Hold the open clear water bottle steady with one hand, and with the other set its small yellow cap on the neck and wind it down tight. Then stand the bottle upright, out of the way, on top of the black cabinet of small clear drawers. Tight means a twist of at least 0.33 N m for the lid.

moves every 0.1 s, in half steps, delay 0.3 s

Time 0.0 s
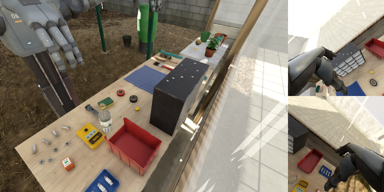C544 R449539328500600500582500443096t517487622i529606624m506607625r482607621e352523309 L501528434500600501418500557096t517513622i529394623m506393625r482393621e446518522

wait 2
Lr501511502
Lr504542495
Lr505563468
Lr504551450
Lr501523457
hold
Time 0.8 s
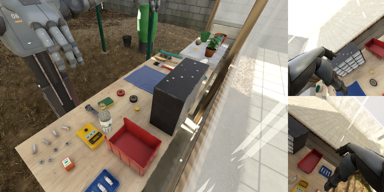C544 R449539328500600500582500443096t517487622i529606624m506607625r482607621e352523309 L501528434500600501418500557096t517513622i529394623m506393625r485423620e446518522

L500500500r500501493
Lr500500495
R498508502502500496500t500502500i500499500r500497500 L498510498500498500500t500494502i499506501m500506500
R494522502509502493500t500507502i500496501m500498500 L499526492500492500500t500489502i499511501m500512500
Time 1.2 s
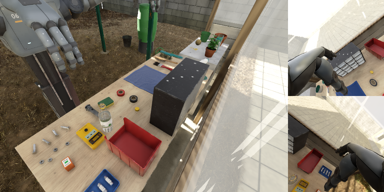C544 R449539328500600500582500443096t517487622i529606624m506607625r482607621e352523309 L501528434500600501418500557096t517513622i529394623m506393625r487460571e446518522

R486538503515504487500t500502501i500498501m500497500 L497548486500484500500t500488501i499512501m500512500
R482552503519504483500 L495568480500478500500t500488500i499512500m500512500
R480564503523504480500 L494582476500472500500t500490500i499512500m500512500
R480568505528506476500 L494588474500468500500t500488500i499511500m500512500
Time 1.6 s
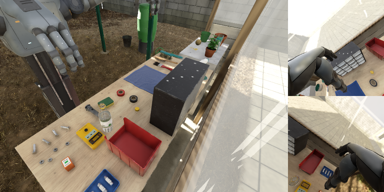C544 R448542329504600504581499442096t517491623i529603624m506606625r482604621e350525308 L501532433500600501416500554086t517505624i528403625m506402625r487460567e446518523

R480570505528506476500 L496592472500462500500t500497500i500500499m500504500
R479572507526506478500 L496594474500460500500t500492500i500502500m500502500r500499499
R479572507526506478500 L496596474500458500500t500499500i500503500m500503500
R479572507528506476500 L494594474502456500500t500497500i499506500m500505500
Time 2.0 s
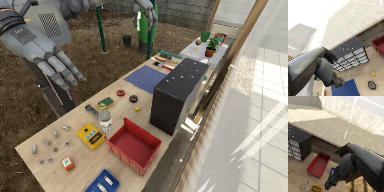C544 R445555330521596521579497439096t517490623i529604624m506604625r482604621e336533307 L500549428500600501406500534058t517491624i527417625m506416625r487460567e448522522

R479572507528506476500 L494592472502456500500t500501500i500501500m500501500
R477572506528504476500 L494594472500454500500t500490499i500504500m500504499r500500499
R479572507526504476500 L494594474500454498500t500499500i500501500m500502500r500500501
R481572509526506476500 L494592476500456498500t500496500i500503500m500503500r500501500
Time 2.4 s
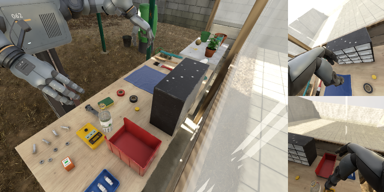C544 R441571332538585537575496434096t517490623i529603624m506604625r482604621e319537309 L499570422500600501400500503052t517488624i527420625m506420625r487459566e458536513

R481574511528506476500 L494594474500456500500t500501500i500500501m500500501r500500501e518546439
R479572509528506476500 L494594474500456500500i500499500e520518441
R479574507526506476500 L496592474500458500500t500501500i500499500m500499500e520502441
R481574509528506476500 L496592474500460500500e514514441
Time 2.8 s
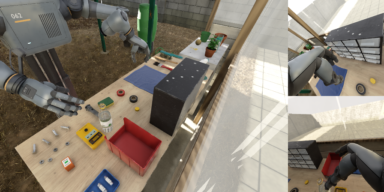C544 R437586334553568551572495431096t517490623i529603624m506604625r482604621e309541312 L497590416500600500405500469046t517484624i526422625m506422624r487460566e464551500

R483574509528506476500 L494592474500464500500e504538442
R485574509526506476500 L494594476500468500500e496552444
R489578513526506478500 L496594476500474500500e492548449
R495582518525506480500 L496592476500484500500
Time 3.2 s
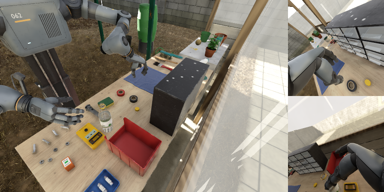C544 R433601336566546560568497427096t517490623i529603624m506604625r482604621e305548314 L496610410500600500419500442047t517485624i526421625m506421625r487459567e467555487

R503586520519504483500 L494590476500492500500
R512590523 L494586476
R518584523 L496576478498500498500
R521572521 L497564482
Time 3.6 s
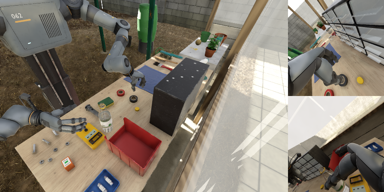C544 R432618339574523563565500424096t517490623i529603624m506604625r482604621e309559315 L495630405499600501429500429047t517485624i526421625m506421625r487459567e466565476

R517554515 L497550488
R511540511 L497536492
R508522507 L496520496
L498508498
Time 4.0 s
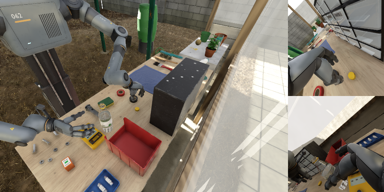C544 R436635344575520563565500424096t517490623i529603624m506604625r482604621e316574319 L494646400500600500430500429047t517485624i526421625m506421625r487459567e462573468

R500502500
hold
hold
R512504507 L502508496e503496492
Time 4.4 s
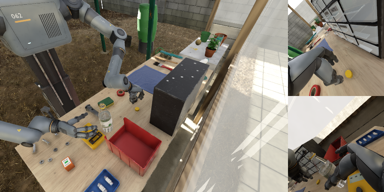C544 R437639345575520563565500424096t517490623i529603624m506604625r482604621e319578321 L494650399500600500430500429047t517485624i526421625m506421625r487459567e461575466

R531512518 L505520490
R552522534 L505534486
R567526545 L507546484
R567524549 L507548486
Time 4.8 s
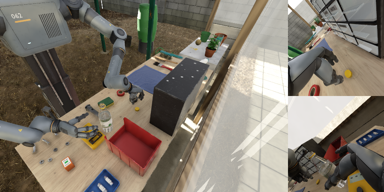C544 R439640346575521563565500424096t517490623i529603624m506604625r482604621e320579322 L494651398500600500430500429047t517485624i526421625m506421625r487459567e461575466

R559520546 L505542492
R546514537 L500534496
R532508528 L500526500
R519504517 L498516500
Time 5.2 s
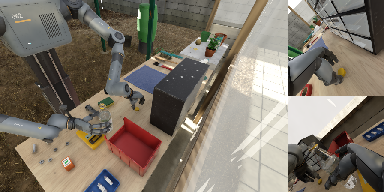C544 R452645355575520563565500424096t517490623i529603624m506604625r482604621e330588327 L496661395500600500430500429047t517485624i526421625m506421625r487459567e458578460

hold
hold
hold
hold
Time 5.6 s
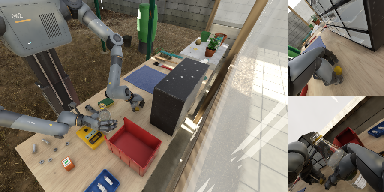C544 R459647361575520563565500424096t517490623i529603624m506604625r482604621e336593332 L496665395500600500430500429047t517485624i526421625m506421625r487459567e456580457

L500502502
L500508502
L500510502
L500510500
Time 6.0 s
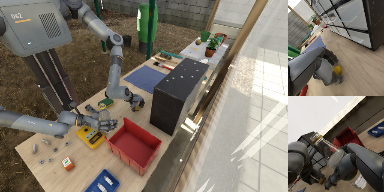C544 R459647360575521563565500424096t517490623i529603624m506604625r482604621e336593332 L495665395500600500429500429047t517485624i526421625m506421625r487459567e456581457

L500510500
L500512500
L500500500
hold
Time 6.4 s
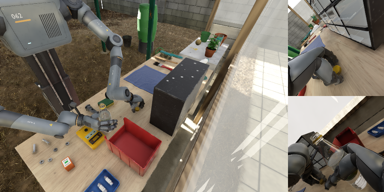C544 R458647360575521563565500424096t517490623i529603624m506604625r482604621e336593332 L496668395500600500430500429047t517485624i526421625m506421625r487459567e455581456

L502500500i500501500
hold
hold
hold
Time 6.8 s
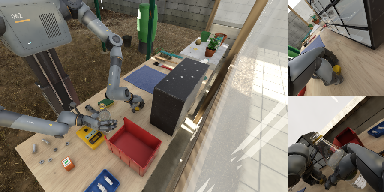C544 R459647360575521563565500424096t517490623i529603624m506604625r482604621e336593332 L496668395500600500429500429047t517485624i526421625m506421625r487459567e455581456

Rt500503501i500497500m500498500r500498500 L500500502t500498500i500503500m500502500
Rt500505501i499494500m500495500r500495500 L500500504t500495500i500505500m500505500
Rt500505501m500495500 Lt500495500i500505500m500505500
R498500502t500504500i500495500m500495500r500495500 Lt500495500i499506500m500505500
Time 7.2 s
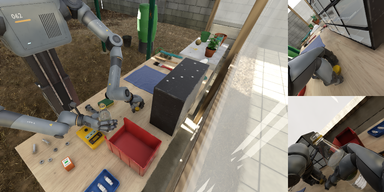C544 R458647360575521563565500424096t517490623i529603624m506604625r482604621e336593332 L495668395500600500429500429047t517485624i526422625m506421625r487459567e455581456

Rt500504500i499494500m500495500r500495500 Lt500496500i499506500m500505500
Ri499494500m500495500r500495500 Lt500496500i499506500m500505500
Rt500504500i499495500m500495500r500495500 Lt500496500i499506500m500505500
Rt500503500i499494500m500495500r500495500 Lt500495500i499506500m500505500
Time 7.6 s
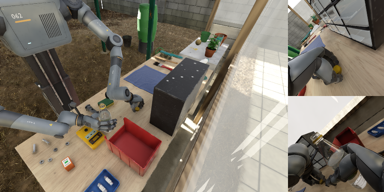C544 R458647361575521563565500424084t517496624i528596625m506598625r483598621e336593332 L495668396500600500429500429036t517480624i526428625m506427625r487459567e455581457

Rt500503500i499494500m500495500r500495500 Lt500495500i499506500m500505500
Rt500503500i499495500m500495500r500495500 Lt500499500i500502500m500501500
Rt500503500i499495500m500495500r500495500 Lt500494499i500504499m500502499r500500499
Rt500503500i499495500m500495500r500495500 Lt501488497i500505498m500504498r500500497
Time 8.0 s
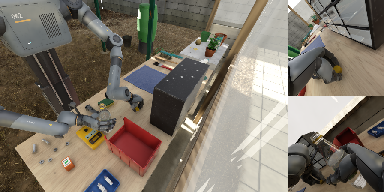C544 R458647361575521563565500424073t517501624i527588625m506592625r483591621e336593332 L495667396500600500430500429027t517477624i525435625m506433625r487459567e455581457

Rt499503500i500495500m500495500r500495500 Lt501485496i499507497m500506497
Rt499503500i500495500m500495500r500495500 Lr500500497
R500500500t500503500i500495500m500495500r500495500 Lt501486497i499508498m500508498r500500497
Rt500503500i500495500m500495500r500495500 Lt501490498i500506499m500506499r500500497
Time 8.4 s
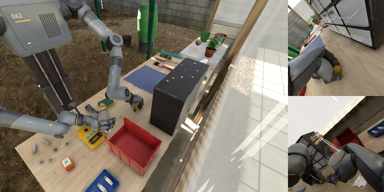C544 R458647361575521563565500424063t517504624i527581625m506585625r484585621e336593332 L495668396500600500430500429025t517476624i525436625m506433625r487459565e455581457

Rt500503500i500501500m500495500r500495500 Lr500500497
Rt500503500m500495500r500495500 Lr500500497
Rt500504500m500495500r500499500
Rt500504500m500495500r500501500 Lr500499497
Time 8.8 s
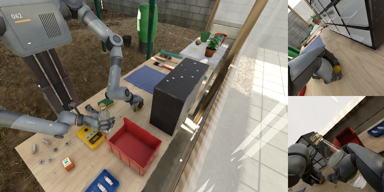C544 R458647360575521563565500424053t517508624i526576625m506578625r485578621e336593332 L495668396500600500429500429024t517475624i525436625m506433625r487459561e455581457

R500500500t500504500m500495500 Lt501494499i500503499m500503499r500500499
Rt500499500m500495500 Lt500499500i500501500m500501500r500500501
Rm500495500 Lt500501500i500499500m500499500
Rm500495500 Lt500501500i500498500m500498500
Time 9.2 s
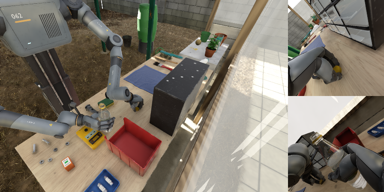C544 R458647361575521563565500424047t517512624i526579625m506572625r485578621e336593332 L495668396500600500429500429024t517476624i525436625m506433625r487459558e455581457

Rm500495500 Lt500502500i500498500m500498500
Rm500495500 Lt500502500i500497500m500497500
Rt500509499i500496500m500499499r500499500 L500500500t500504500i500496500m500497500
Rt501518498i499491499m500498498r500498500 Li500496500m500497500
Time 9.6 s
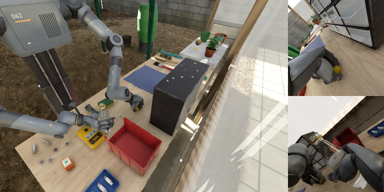C544 R458647360575521563565500424046t517510624i526579625m506567625r485578621e336593332 L495668396500600500429500429028t517477624i525435625m506432625r487459559e455581457

Rt502526495i499487498m500495497r500497499 Lt500502500
Rt501520496m500493497r500497499 Lt500499500i500499500
Rt501519496i499489498m500488496r500496500
L498500502i500501500
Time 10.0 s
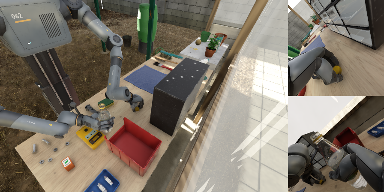C544 R458647361575521563565500424035t517518623i526574624m506566624r485577621e336593332 L495668396500600500430500429035t517481624i526431625m506428625r487459559e455581457

L496500504
Rt501517497i500493499m500490497r500496499 Lt500499500i500498500r500501503
hold
hold
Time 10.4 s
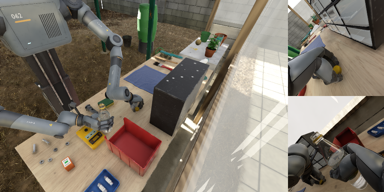C544 R458647360575521563564500424029t517521622i526569623m506564624r485575621e336593332 L495668396500600500429500429034t517480624i526431625m506428625r487459559e455582457

Lr500500503
Lt500495500i499506500m500506500r500500505
Lt500494500
Lt500494500i499506500m500506500
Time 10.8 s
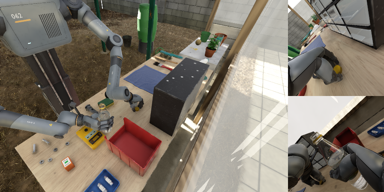C544 R458647360575521563565500424029t517521622i526569623m506563624r485574621e336593332 L495668396500600500430500429034t517479624i526429625m506428625r487460563e455582458

Lt500499500i500502500
Lt500495499i500503499m500503499r500500499
Lt501489497i500506498m500505497r500500497
Lt501485496i499507498m500506497
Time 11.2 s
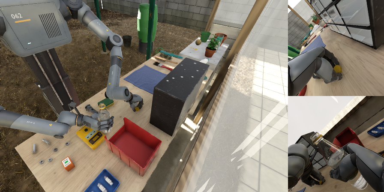C544 R458647360575521563565500424029t517521622i526569623m506563624r485574621e336593332 L495667396500600500429500429026t517476624i525433625m506433626r487460567e455582458

Lr500500497
Lm500506498r500500497
Lr500500497
Lr500500497
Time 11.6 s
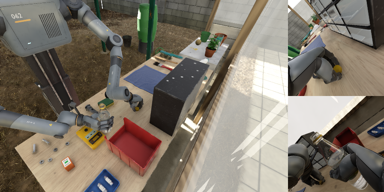C544 R458647360575521563565500424029t517521622i526569623m506563624r485574621e336593332 L495668396500600500429500429024t517475623i525434625m506434624r487460564e455582457

hold
Lr500500497
hold
hold
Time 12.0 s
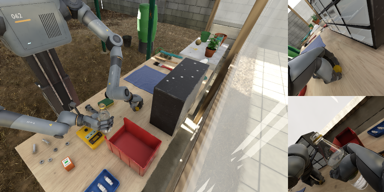C544 R458647360575521563565500424029t517521622i526569623m506563624r485574621e336593332 L495668396500600500430500429024t516474623i525434625m506434625r487460560e455582457

L500478500t502487497r500499499
L500452500
L498428498
Ri500494500m500490496 L494414494r500499499e525470520
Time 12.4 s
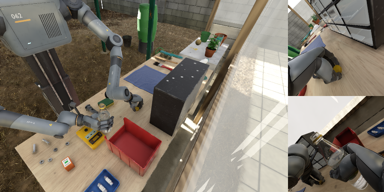C544 R458647360575521563565500424029t517521622i526569623m506563624r485574621e336593332 L495667396500600500429500429024t516474623i525434625m506434625r487460558e455582457

L487408485e524468508
L476408476
L464414463
L457422455
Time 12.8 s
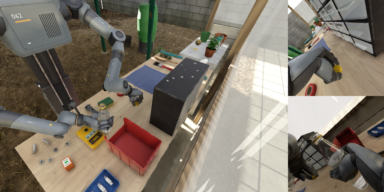C544 R458647360575521563565500424029t517521622i526570623m506563624r485574620e336593332 L494651395501600500430500429024t517474623i525434625m506434625r487458557e459577462

L453424451e503484460
L451428449e513458455
L450428446e524426446
L449430448e522410441
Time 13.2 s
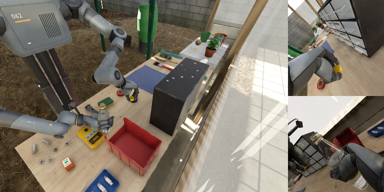C544 R458647360575521563565500424029t517521622i526570624m506563624r485573620e336593332 L485631386501600500430500429024t517474623i525434625m506434625r487458557e462572458

L446434446e510414437
L442444442e497428434
L438460438e483450429
L436478437e473466430
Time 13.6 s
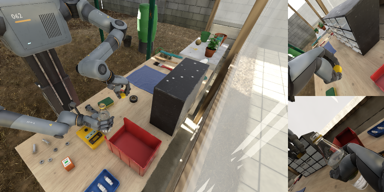C544 R458647360575521563565500424029t517521622i526570624m506563624r485573620e336593332 L475617376501600500430501429024t517474623i525434625m506434625r487458557e465560449

L444494444500500502500e470470438
L453504451e468466440
L466508466e473466452
L476508476e480474469
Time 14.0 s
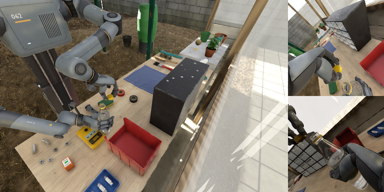C544 R458647360575521563565500424029t517521622i526570624m506563624r485573620e336593332 L461610363501600500430500429024t517474623i525434625m506434625r487458557e462548434

L489504489e491488487
Le496496494
hold
hold
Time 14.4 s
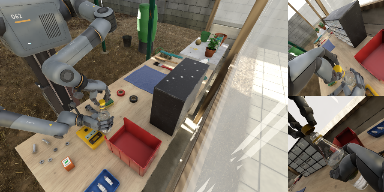C544 R458647360575521563565500424029t517521622i526570624m506563624r485573620e336593332 L454612356500600500430500429024t517474623i525434625m506434625r487458557e456541423

hold
hold
L500502500
L498504504e500494498
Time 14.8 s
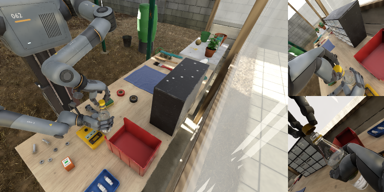C544 R458647360575521563565500424029t517521622i526570624m506563624r485573620e336593332 L454612356500600500430500429024t517474623i525434625m506434625r487458557e456541423

L496506504e500488500
L498508502e498486498
L500512500e496488496
L500510500e496488496
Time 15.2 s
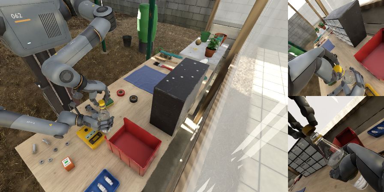C544 R458647360575521563565500424029t517521622i526570624m506563624r485573620e336593332 L454612357500600500430500429024t517474623i525434625m506434625r487458557e456540423

L500512500e496490496
L500512500e495494492
Rt501517498i500493499m500489495r500497500 L500512500e496498496
L502500500e502504502
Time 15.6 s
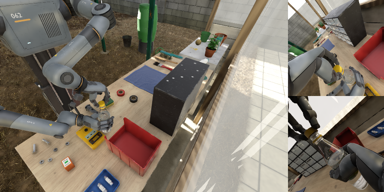C544 R458647360575521563565500424029t517521622i526570624m506563624r485573620e336592332 L454615357500600500430500429024t517474623i525434625m506434625r487458557e455538422

L502498500
hold
hold
hold
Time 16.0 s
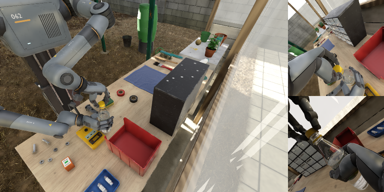C544 R458647360575521563565500424030t517520623i526570624m506563624r485573621e336593332 L454615357500600500430500429024t517475623i525434625m506434624r487458557e454537421

hold
L500502500
hold
L500504500
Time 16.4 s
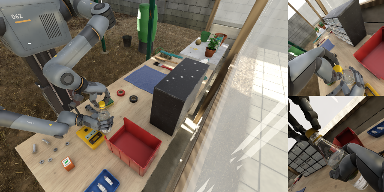C544 R458647360575521563565500424030t516520623i526570624m506563624r485573621e336593332 L454615357500600500430500429024t517474623i525434625m506434624r487458557e455537421

hold
hold
L502504500
hold
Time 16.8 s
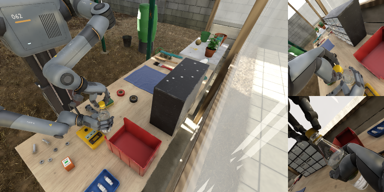C544 R458647360575521563565500424030t516520623i526570624m506563624r485573621e336593332 L454615357500600500430500429024t517474623i525434625m506434624r487458557e455537421

Lt500487497i500507498m500505499r500499500
L500504500
hold
hold
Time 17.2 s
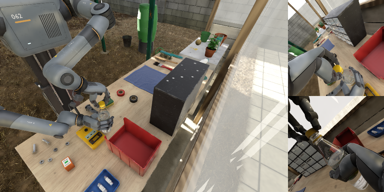C544 R458647360575521563565500424030t516520623i526570624m506563624r485573621e336593332 L454615357500600500430500429024t517475623i525434625m506434624r487458557e455537421

L500498502
Le500486500
L502498502
hold
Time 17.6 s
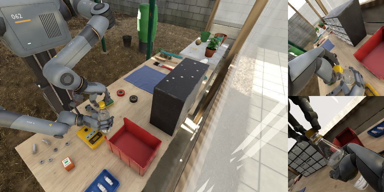C544 R458647360575521563565500424030t516520623i526570624m506563624r485573621e336593332 L453615357500600500430500429024t516474623i525434625m506433625r486457557e455537421

hold
Lt503487497
hold
Rt502519497i501494499m500490495r499497499
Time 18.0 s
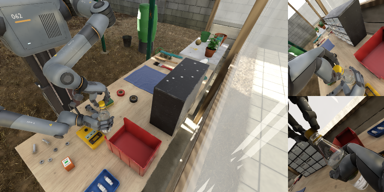C544 R458647360575521563565500424030t516520623i526570624m506563624r485573621e336593332 L454615357500600500430500429024t515474623i525434625m506433625r486457557e455536421

L502502500
L502506500
L500510500
L500512500
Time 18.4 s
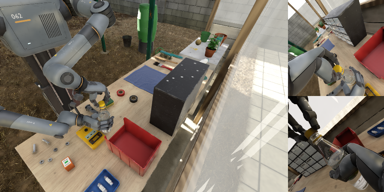C544 R458647360575521563565500424030t517520623i526569623m506563624r485572621e336593332 L454615357500600500430500429024t517474623i525434625m506434625r486457557e455536421

L500512500
L500512500
L500514502
R502500500 L500498500
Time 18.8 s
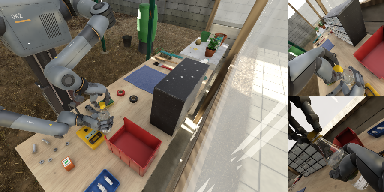C544 R458647360575521563565500424030t517520623i526569623m506563624r485572620e336593332 L454617357500600500430500429024t517474623i525434625m506434625r486457557e454537421

Ri501495500r499498499 L502498500
Ri501495500r499498499
Ri501494499r499498500
Ri501493499r499498500
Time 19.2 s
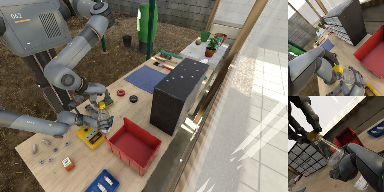C544 R458647360575521563565500424030t517520623i526569623m506563624r485572620e336593332 L453616357500600500430500429024t517474623i525434625m506433625r486457557e454537421

Ri501493499r499498500
Ri501494499r499498499 L500502500500520500500t502481495i499511497m500509497
Ri501494499r499498499 L502502500500558500500t503471490i499516495m500514495
Ri501494499r499498500 L502500500498588500500t503470489m500514494
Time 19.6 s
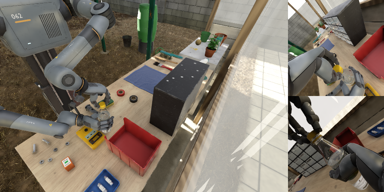C544 R458647360575521563565500424030t517520623i526570623m506563624r485573620e336593332 L454617357500600500430500429024t517474623i525434625m506433625r486457557e454537421

Ri501495500r499498500 L502500500498600500500t503469489i499517495m500515494
Rt501518497i501495500r499498500 L502502500500602500500
Ri501494499r499498499 L500502500500602500500
Ri501493499r499498499 L500500500500604500500
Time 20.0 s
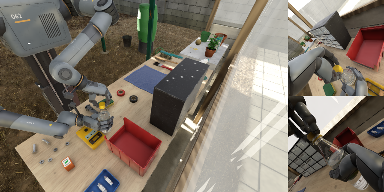C544 R458647360575521563565500424030t517520623i526569623m506563624r485573620e336593332 L454617357500600500405500468022t517473623i525435624m506434625r486457557e458533426

Ri501493499r499498500 L502500500500604500500
Ri501494499r499498500 L502502500498602500500
Ri501494499r499498500 L502500502498602500500
Rt500518497i501494499r499498499 L502500502500602500500
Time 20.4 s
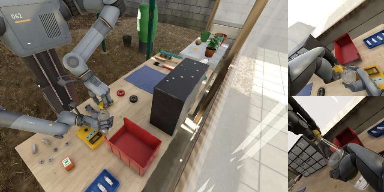C544 R458647360575521563565500424030t517520623i526570623m506563624r485572620e336593332 L453617357500600501410500543022t516474623i525436625m506434625r486457557e466528439

Ri501495500r499498499 L502502500500602500500
Ri501495500r499498500 L502502498500602502500
Ri501494500r499499500 L502500498500602502500
Ri501493499r499498500 L502500496498602500500
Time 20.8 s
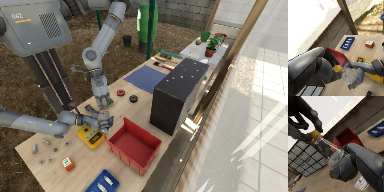C544 R458647361575521563565500424030t517520623i526570623m506563624r485572620e336593332 L453617357501600501473500596022t516474624i525436625m506435625r486457557e470523455

Ri501493499r499498499 L504498494498602500500
Ri501493499r499498499 L507498492500600498500
Ri501494499r499498499 L504498494500602498500
Ri501494499r499498500 L504500498500602498500
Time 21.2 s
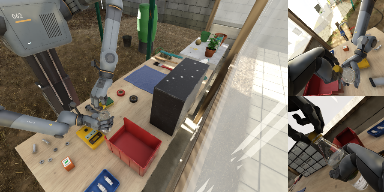C544 R458647360575520563564501424030t517520623i526570624m506563624r485572620e336593332 L452618358500600499538501592022t516474624i525436625m506435625r486457557e464509445

Ri501494499r499498500 L506500504502602498500
Ri501494499r499498500 L502500502502594498500
Ri501494500m500489495r499498499 L500502496502582498500
Ri501495500r499498499 L498500494500574498500
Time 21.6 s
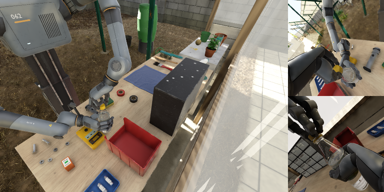C544 R458647360575520563564501424029t517520623i526570623m506563624r485572620e336593332 L453618358500600499591501541022t517474624i525436625m506435625r486457557e455510428

Ri501494500r499498499 L500500494500570498500
Ri501493499r499498500 L500502496500560498500
Rt500517497i501493499r499498500 L500502498498548498500
Ri501493499r499498500 L500500498498542498500
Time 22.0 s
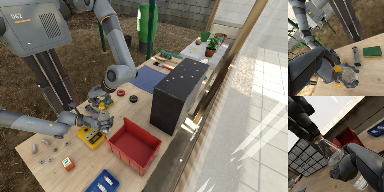C544 R458647360575520563565501424030t517520623i526571624m506563624r485573620e336593332 L453618358499600500598501482022t517474624i525436625m506435625r486457557e451522419

Ri501494499r499498499 L500500496500538498500
Ri501494499r499497499 L500502494500538498500
Ri501494499r499498499 L500502494498538498500
Ri501495499r499498500 L500502496498532498500
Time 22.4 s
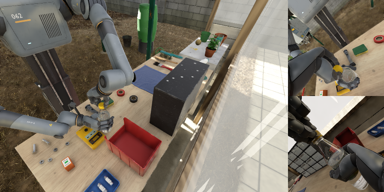C544 R458647360575520563564500424030t516520623i526570624m506563624r485573620e336593332 L453618359499600500586501449022t519474624i525436625m506435625r486457557e447528414

Ri501495500r499498500 L500500498498522498500t498469488i499516494m500512495
Ri501495500r499498500 L500500498498516498500
Ri501495500r499498500 L500502496500514500500
Ri501493499r499498500 L500502496500514500500t496469488
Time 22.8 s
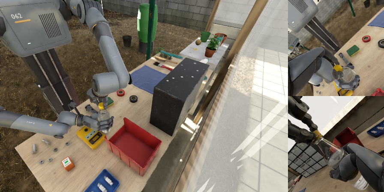C544 R458647360575520563564500423029t516521623i526570623m506563624r485573620e336593332 L454618358500600500571500429022t522474624i525435625m506436624r486457557e443532411

Ri501493499r499498499 L500502498498514498500
Ri501493499r499498499 L500500498498514498500
Ri501494499r499498499 L500500498500514500500t495470488i499518494
Ri501494499r498499500 L500502498500514500500
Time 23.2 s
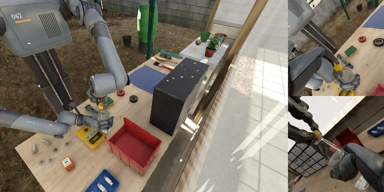C544 R458647360575520563564500423029t516521623i526570624m506562624r485572620e336593332 L454618358500600500564500423022t522473624i525434625m506436624r486457557e442533410

Ri501494499r498499500 L500502500498514498500
Ri501495499r498499500 L500502500498514498500t494470488
Ri501495500r498498500 L502502498500516500500
Ri501495500r498498500 L502502498500516500500
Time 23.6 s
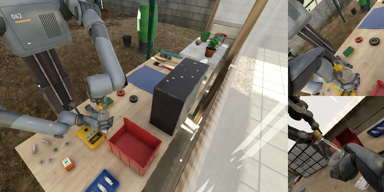C544 R458647360575520563564500423028t516521623i526569623m506562624r485572620e336593332 L453618358499600500558501418021t521473624i525434625m506436624r486457557e441534409

R500500500500500500500t501516498i501495500r498498500 L500500500500496500500
Ri501493499r498498500 Lt493470488m500511496
Ri501493499r498498500
Ri501493499r498498500
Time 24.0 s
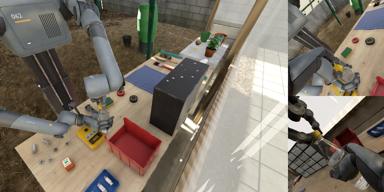C544 R458647360576520562564500423028t516521622i526570624m506562623r485572620e336593332 L453618358500600500551501414021t521473624i525434625m506436624r486457557e440534408

Ri501494499r498498500
Ri501494500r498498500 Lt497480494i499512497m500508497
Rt502517497i501494500r498498499 Lt499495499i500503499m500502499
Ri501494500r498498499 Lt500501500i500499500m500499500
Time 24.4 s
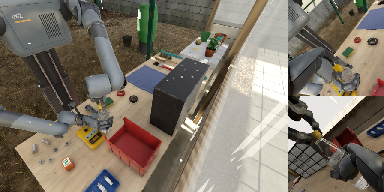C544 R458647360576520562563500422029t516521623i526570623m506562623r485572620e335594333 L453618358499600501555501417022t518473623i525434625m506435625r486457557e441534409

Ri501493499m500490496r498498500 Lt500501500i500499500m500498500
Ri501492499r498499500 Lt499501500i500499500m500498500
R502500500i501492499r498499500 Lt499502500i500498500m500497500
Ri501493499r498499500 Lt499506499i501494499m500493500r500501502
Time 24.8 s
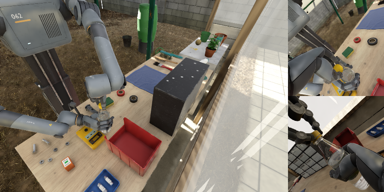C544 R458647360576520562563500423029t517521623i526571624m506562623r485571620e335594333 L453618358499600500555501416026t519475624i525431625m506434625r486457557e441533409

Ri501493499r498499500 Lt499511499i501488499m500488500r500502506
Ri501493499m500491496r498499500 Lt499510500i501490500r500503507
Ri501494499r498498500 Lt499506500i500495500r500501506
Ri501494499r498498500 Lr500500504
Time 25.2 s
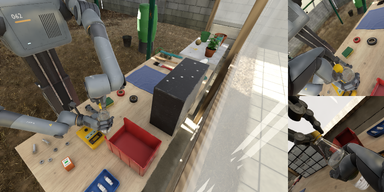C544 R458647360575520562564500423028t517521623i526570624m506562623r485571620e336593333 L453618358500600500554500416039t518481623i526425624m506426625r487458559e441533409

Ri501494499r498498499 Lm500499500r500500503
Ri501494499r498498499 L500494502
Ri501494500r498498500 L502474504
Ri501494500r498499500 L507454515e521454519
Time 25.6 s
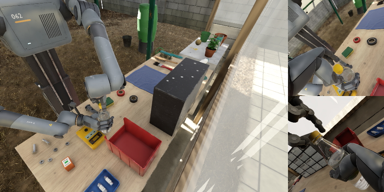C544 R458647360575520562564500423028t517521623i526569623m506562623r485571620e336593332 L453618358500600500554500416050t517487623i527420624m506421625r487460565e441533409

Ri501494499r498499500 L519444537e541440539
Ri501493499r498498500 L530450562e556438558
Ri501493499r498498500 L538468581e565454575
R502494502i501494499r498498500 L544486591e562468583
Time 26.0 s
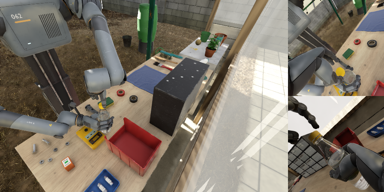C544 R458647360575520563564500423029t517521623i526570624m506562623r485571620e336593332 L454611360500600500554500416050t517487623i527420624m506420625r487460567e443528410

R502474502i501494499r498498499 L543494595e558480586
R502448500i501494499r498498499 L543492595e548482584
R500418498i501494500r498498499 L542492593
R500400500i501494500r498499500 L540492595
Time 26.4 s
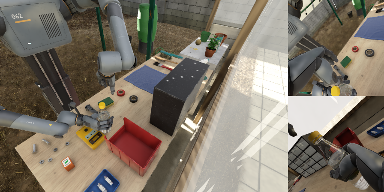C544 R458646360575521563564500423028t516521623i526569623m506562623r485571620e335593332 L463605378500600499554500416050t517487623i527420624m506420625r487460567e456517425

R510390503i501494499r498499500 L540492595e526488582
R522392508i501493499r498499500 L541492595
R537394511i501493499r498499500 L545494595
R547400511t503517497i501494499r498499500 L545494595e511496579
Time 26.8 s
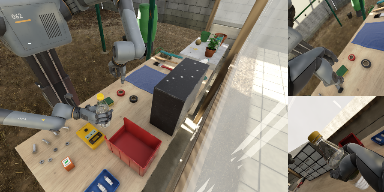C544 R459629360575520563564500423028t516521623i526570624m506562623r485571620e329592331 L472604397500600499554500416050t517487623i527420624m506420625r487460567e464512443

R553406510498502500500i501494499r498498500 L543492595e506500581
R558410508i501494499r498498500 L540492591502500498500
R561412510i501494500r498498499 L534494581
R561410512i501494500r498498499e583498520 L529494566
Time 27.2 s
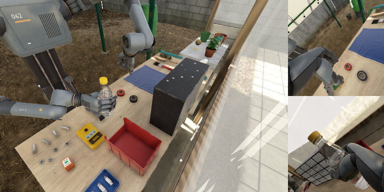C544 R469604363575520563564500423028t516521622i526569623m506562623r485571620e330606352 L483602420499600499554500416050t517487623i527420624m506420625r487460567e468510466

R561410512i501494499r498498500e581482486 L522496552
R561410512i501493499r498499500e581468460 L517496537e498504530
R563410514t503516498i501493499r498499500e583462460 L509498519
R565414517500502502500i501494499r498498500e585456466
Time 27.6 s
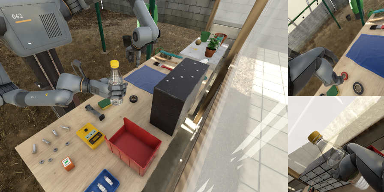C544 R483586366575520563564500423028t516521622i526570624m506562623r485571620e347606357 L489601435500600500554500416050t517487623i527420624m506420625r487460567e467509477

R571420521i501494499r498498500e589444464
R581436522t503517497i501494499r498498500e589430460
R591456522i501495499r498498499e588424470
R599476525i501495499r498498499e587418482
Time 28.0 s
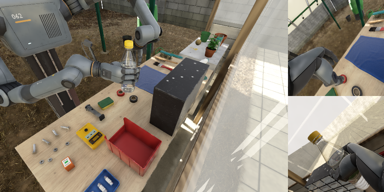C544 R495570369576520562563501423028t516521623i526569623m506561623r485571620e360599350 L491601437500600500554500416050t517487623i527420624m506420625r487460567e467509479

R602492527498500500500i501494499r498498499e585408490
R604500527i501494500r498499500e584404506
R603504523i501495500r498499500e584408532
R593508522i501494499r498499500
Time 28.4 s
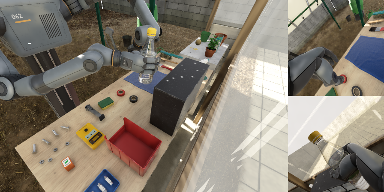C544 R516562374576520562563501423028t517521623i526569623m506562623r485570620e380583344 L491601437500600500554500416050t517487623i527420624m506420625r487460567e467509479

R573518521498500502500i501493499r498499500
R551528518i501494499r498499500
R528530504i501494499r498499500
R510530495i501494499r498498500
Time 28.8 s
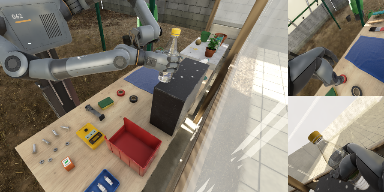C544 R537563379575520562564500423028t517521623i526569623m506562623r485571620e397563350 L491601437500600500554500416050t517487623i527420624m506420625r487460567e467509479

R501520490i501494499r498498500
R499506492i501495500r498498499
Ri501495500r498498499
Ri501495499r498498499
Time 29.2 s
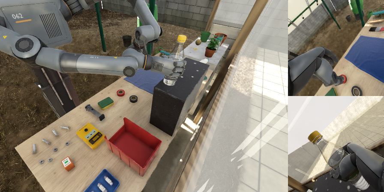C544 R543569381576521562563500423027t517521622i526569623m506561623r485571620e404554359 L491601438500600500554500416050t517487623i527420624m506420625r487460567e467509479

Ri501493499r498499500
Ri501494499r498499500
Ri501494500r498499500 L496498502
Ri501494499r498499500
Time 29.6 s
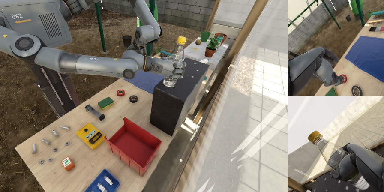C544 R543570380576521562563500423028t517521622i526569623m506561623r485570620e405554359 L491601437500600500554500416050t517487623i527420624m506420625r487460567e467509479

Ri501494499r498499500 L498498502
Ri501494499r498499500 L498498502
Rt503516497i501495499r498498500
Ri501495500r498498500
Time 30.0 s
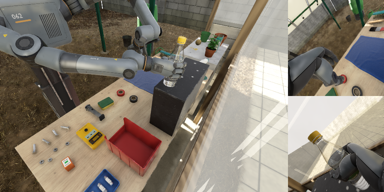C544 R543570380576521562563500423028t517521622i526569623m506561623r485571620e405553359 L490601437500600500554500416050t517487623i527420624m506420625r487460567e467509479

R498498500i501495500r498498499
R498504500t503516498i501494500r498498499
R498508502i501493499r498498500e506488502
R500510502i501493499r498499500e506478506
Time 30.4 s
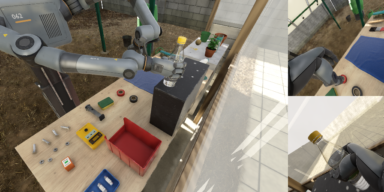C544 R543570380576521562563500423028t517522622i526570623m506561623r485570620e405553359 L490600438500600500554500416050t517487623i527420624m506420625r487460567e467509480

R500508500i501493499r498499500e508476505
R498496500i501494499r498499500e498504498
R498496500i501494499r498499500e496514496
Rt502517497i501494499r498499500
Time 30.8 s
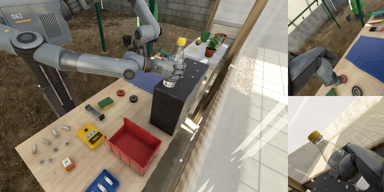C544 R543571380576520562563500423028t518521623i526570623m506561623r485570620e405551360 L490600438500600500554500416050t517487623i527420624m506420625r487460567e467509480

R500498498i501495499r498499500
Ri501495499r498499500
Ri501495500r498498499
R500498500t502512498i501496500m500494497r499499500
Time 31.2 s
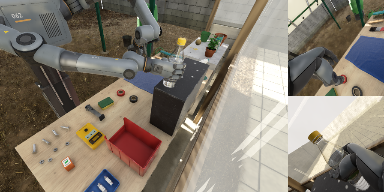C544 R543571380576521562563500423028t517521623i526569623m506561623r485570620e405552359 L491601438500600500554500416050t517487623i527420624m506420625r487460567e467509480

Rt501504500i500498500m500498499
Rt500499500i500500499m500501500r500501500
Rt500499500i500501500m500501500r500502500
Rt501500500i500502500m500502500r500503500
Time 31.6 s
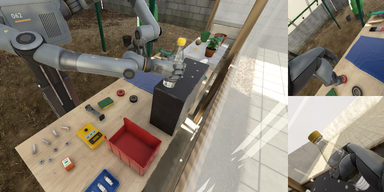C544 R543571380576521562563500422029t517521623i526570623m506562623r485570620e405551360 L490600438500600500554500416050t517487623i527420624m506420625r487460567e467509479

Rt501500500i500502500m500502500r500503500
Rt501496500i501506500m500507500r499506500
Rt500488500i501514501m500521500r499511500
Rt500481500i502522501m500518501r499515501
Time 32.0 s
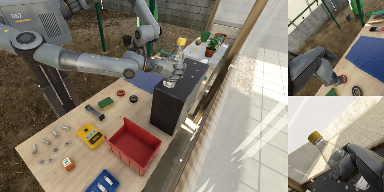C544 R543571380576521562563500422035t517517623i526572623m506564624r485573620e405551360 L490600438500600500554500416050t517487623i527420624m506420625r487460567e467509479

Rt500481500i502519500m500519501r499516500
Rt500481499i502518500m500520501r498517500
Rt501482497i501510500m500521500r499514500
R500500500t501486495m500515499r499509500
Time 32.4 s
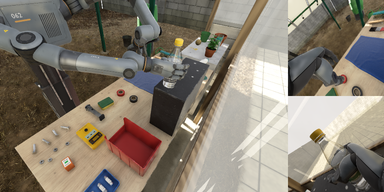C544 R543571380576521562563500422068t517503623i528591624m506583624r484586621e405551360 L490600438500600500554500416050t517487623i527420624m506420625r487460567e467509479

Rt501492496i500503499m500508499r499506500
R498502502r500505500
R493502508502498500500t500502500e490530493
R488496493t500505502e481554487
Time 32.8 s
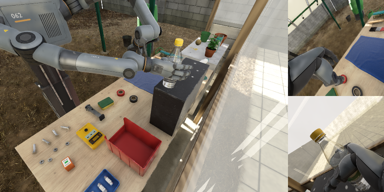C544 R543571380576521562563500422096t517479618i529605624m506606625r482604621e405551359 L490600438500600500554500416050t517487623i527420624m506420625r487460567e467509479

R487494479500502500500t500506503e479548483
R482490475t500507504
R462484463t499506503i500498501
R441480452t499503501
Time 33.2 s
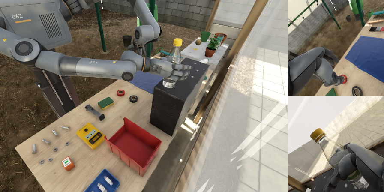C544 R541571379575521562564501423096t517480618i529608623m506607625r482607621e403557358 L490600438500600500554500416050t517487623i527420624m506420625r487460567e467509480

R426474447
R421470452
R428468463
R438468476e450528464
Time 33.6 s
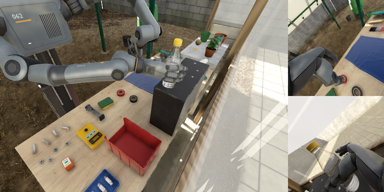C544 R530567370576521561563500422096t517487622i529606623m506607625r482607621e392570346 L490600438500600500554500416050t517487623i527420624m506420625r487460567e467509480

R453474487e461520477
R466482494e473510482
R482490497
R494498500
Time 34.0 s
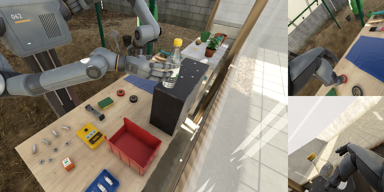C544 R517561363576521561563500422096t517487622i529606623m506607625r482607621e383575339 L490600437500600500554500416050t517487623i527420624m506420625r487460567e467509480

hold
hold
hold
hold
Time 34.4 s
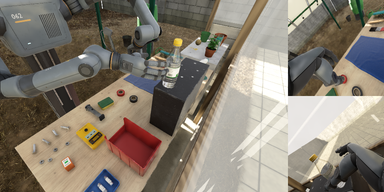C544 R514559362576521562563500423096t517487622i529606623m506607625r482607621e379577336 L490600438500600500554500416050t517487623i527420624m506420625r487460567e467509480

hold
hold
hold
hold
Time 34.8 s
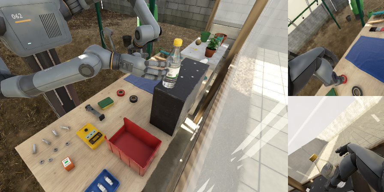C544 R514559363575521562563500423096t517487622i529606623m506607625r482607621e379576336 L490600438500600500554500416050t517487623i527420624m506420625r487460567e467509480

hold
hold
hold
hold
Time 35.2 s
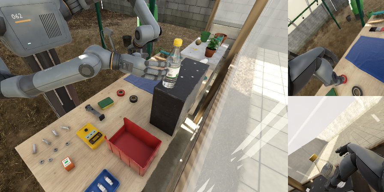C544 R514559363575521562564500423096t517487622i529606623m506607625r482607621e379576336 L490600438500600500554500416050t517487623i527420624m506420625r487460567e467509480

hold
hold
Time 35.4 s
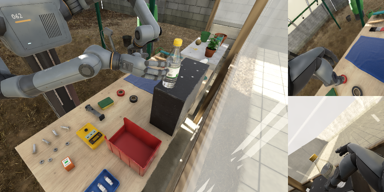C544 R514559363575521562564500423096t517487622i529606623m506607625r482607621e379576336 L490600438500600500554500416050t517487623i527420624m506420625r487460567e467509480

hold
hold
hold
hold
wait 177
done
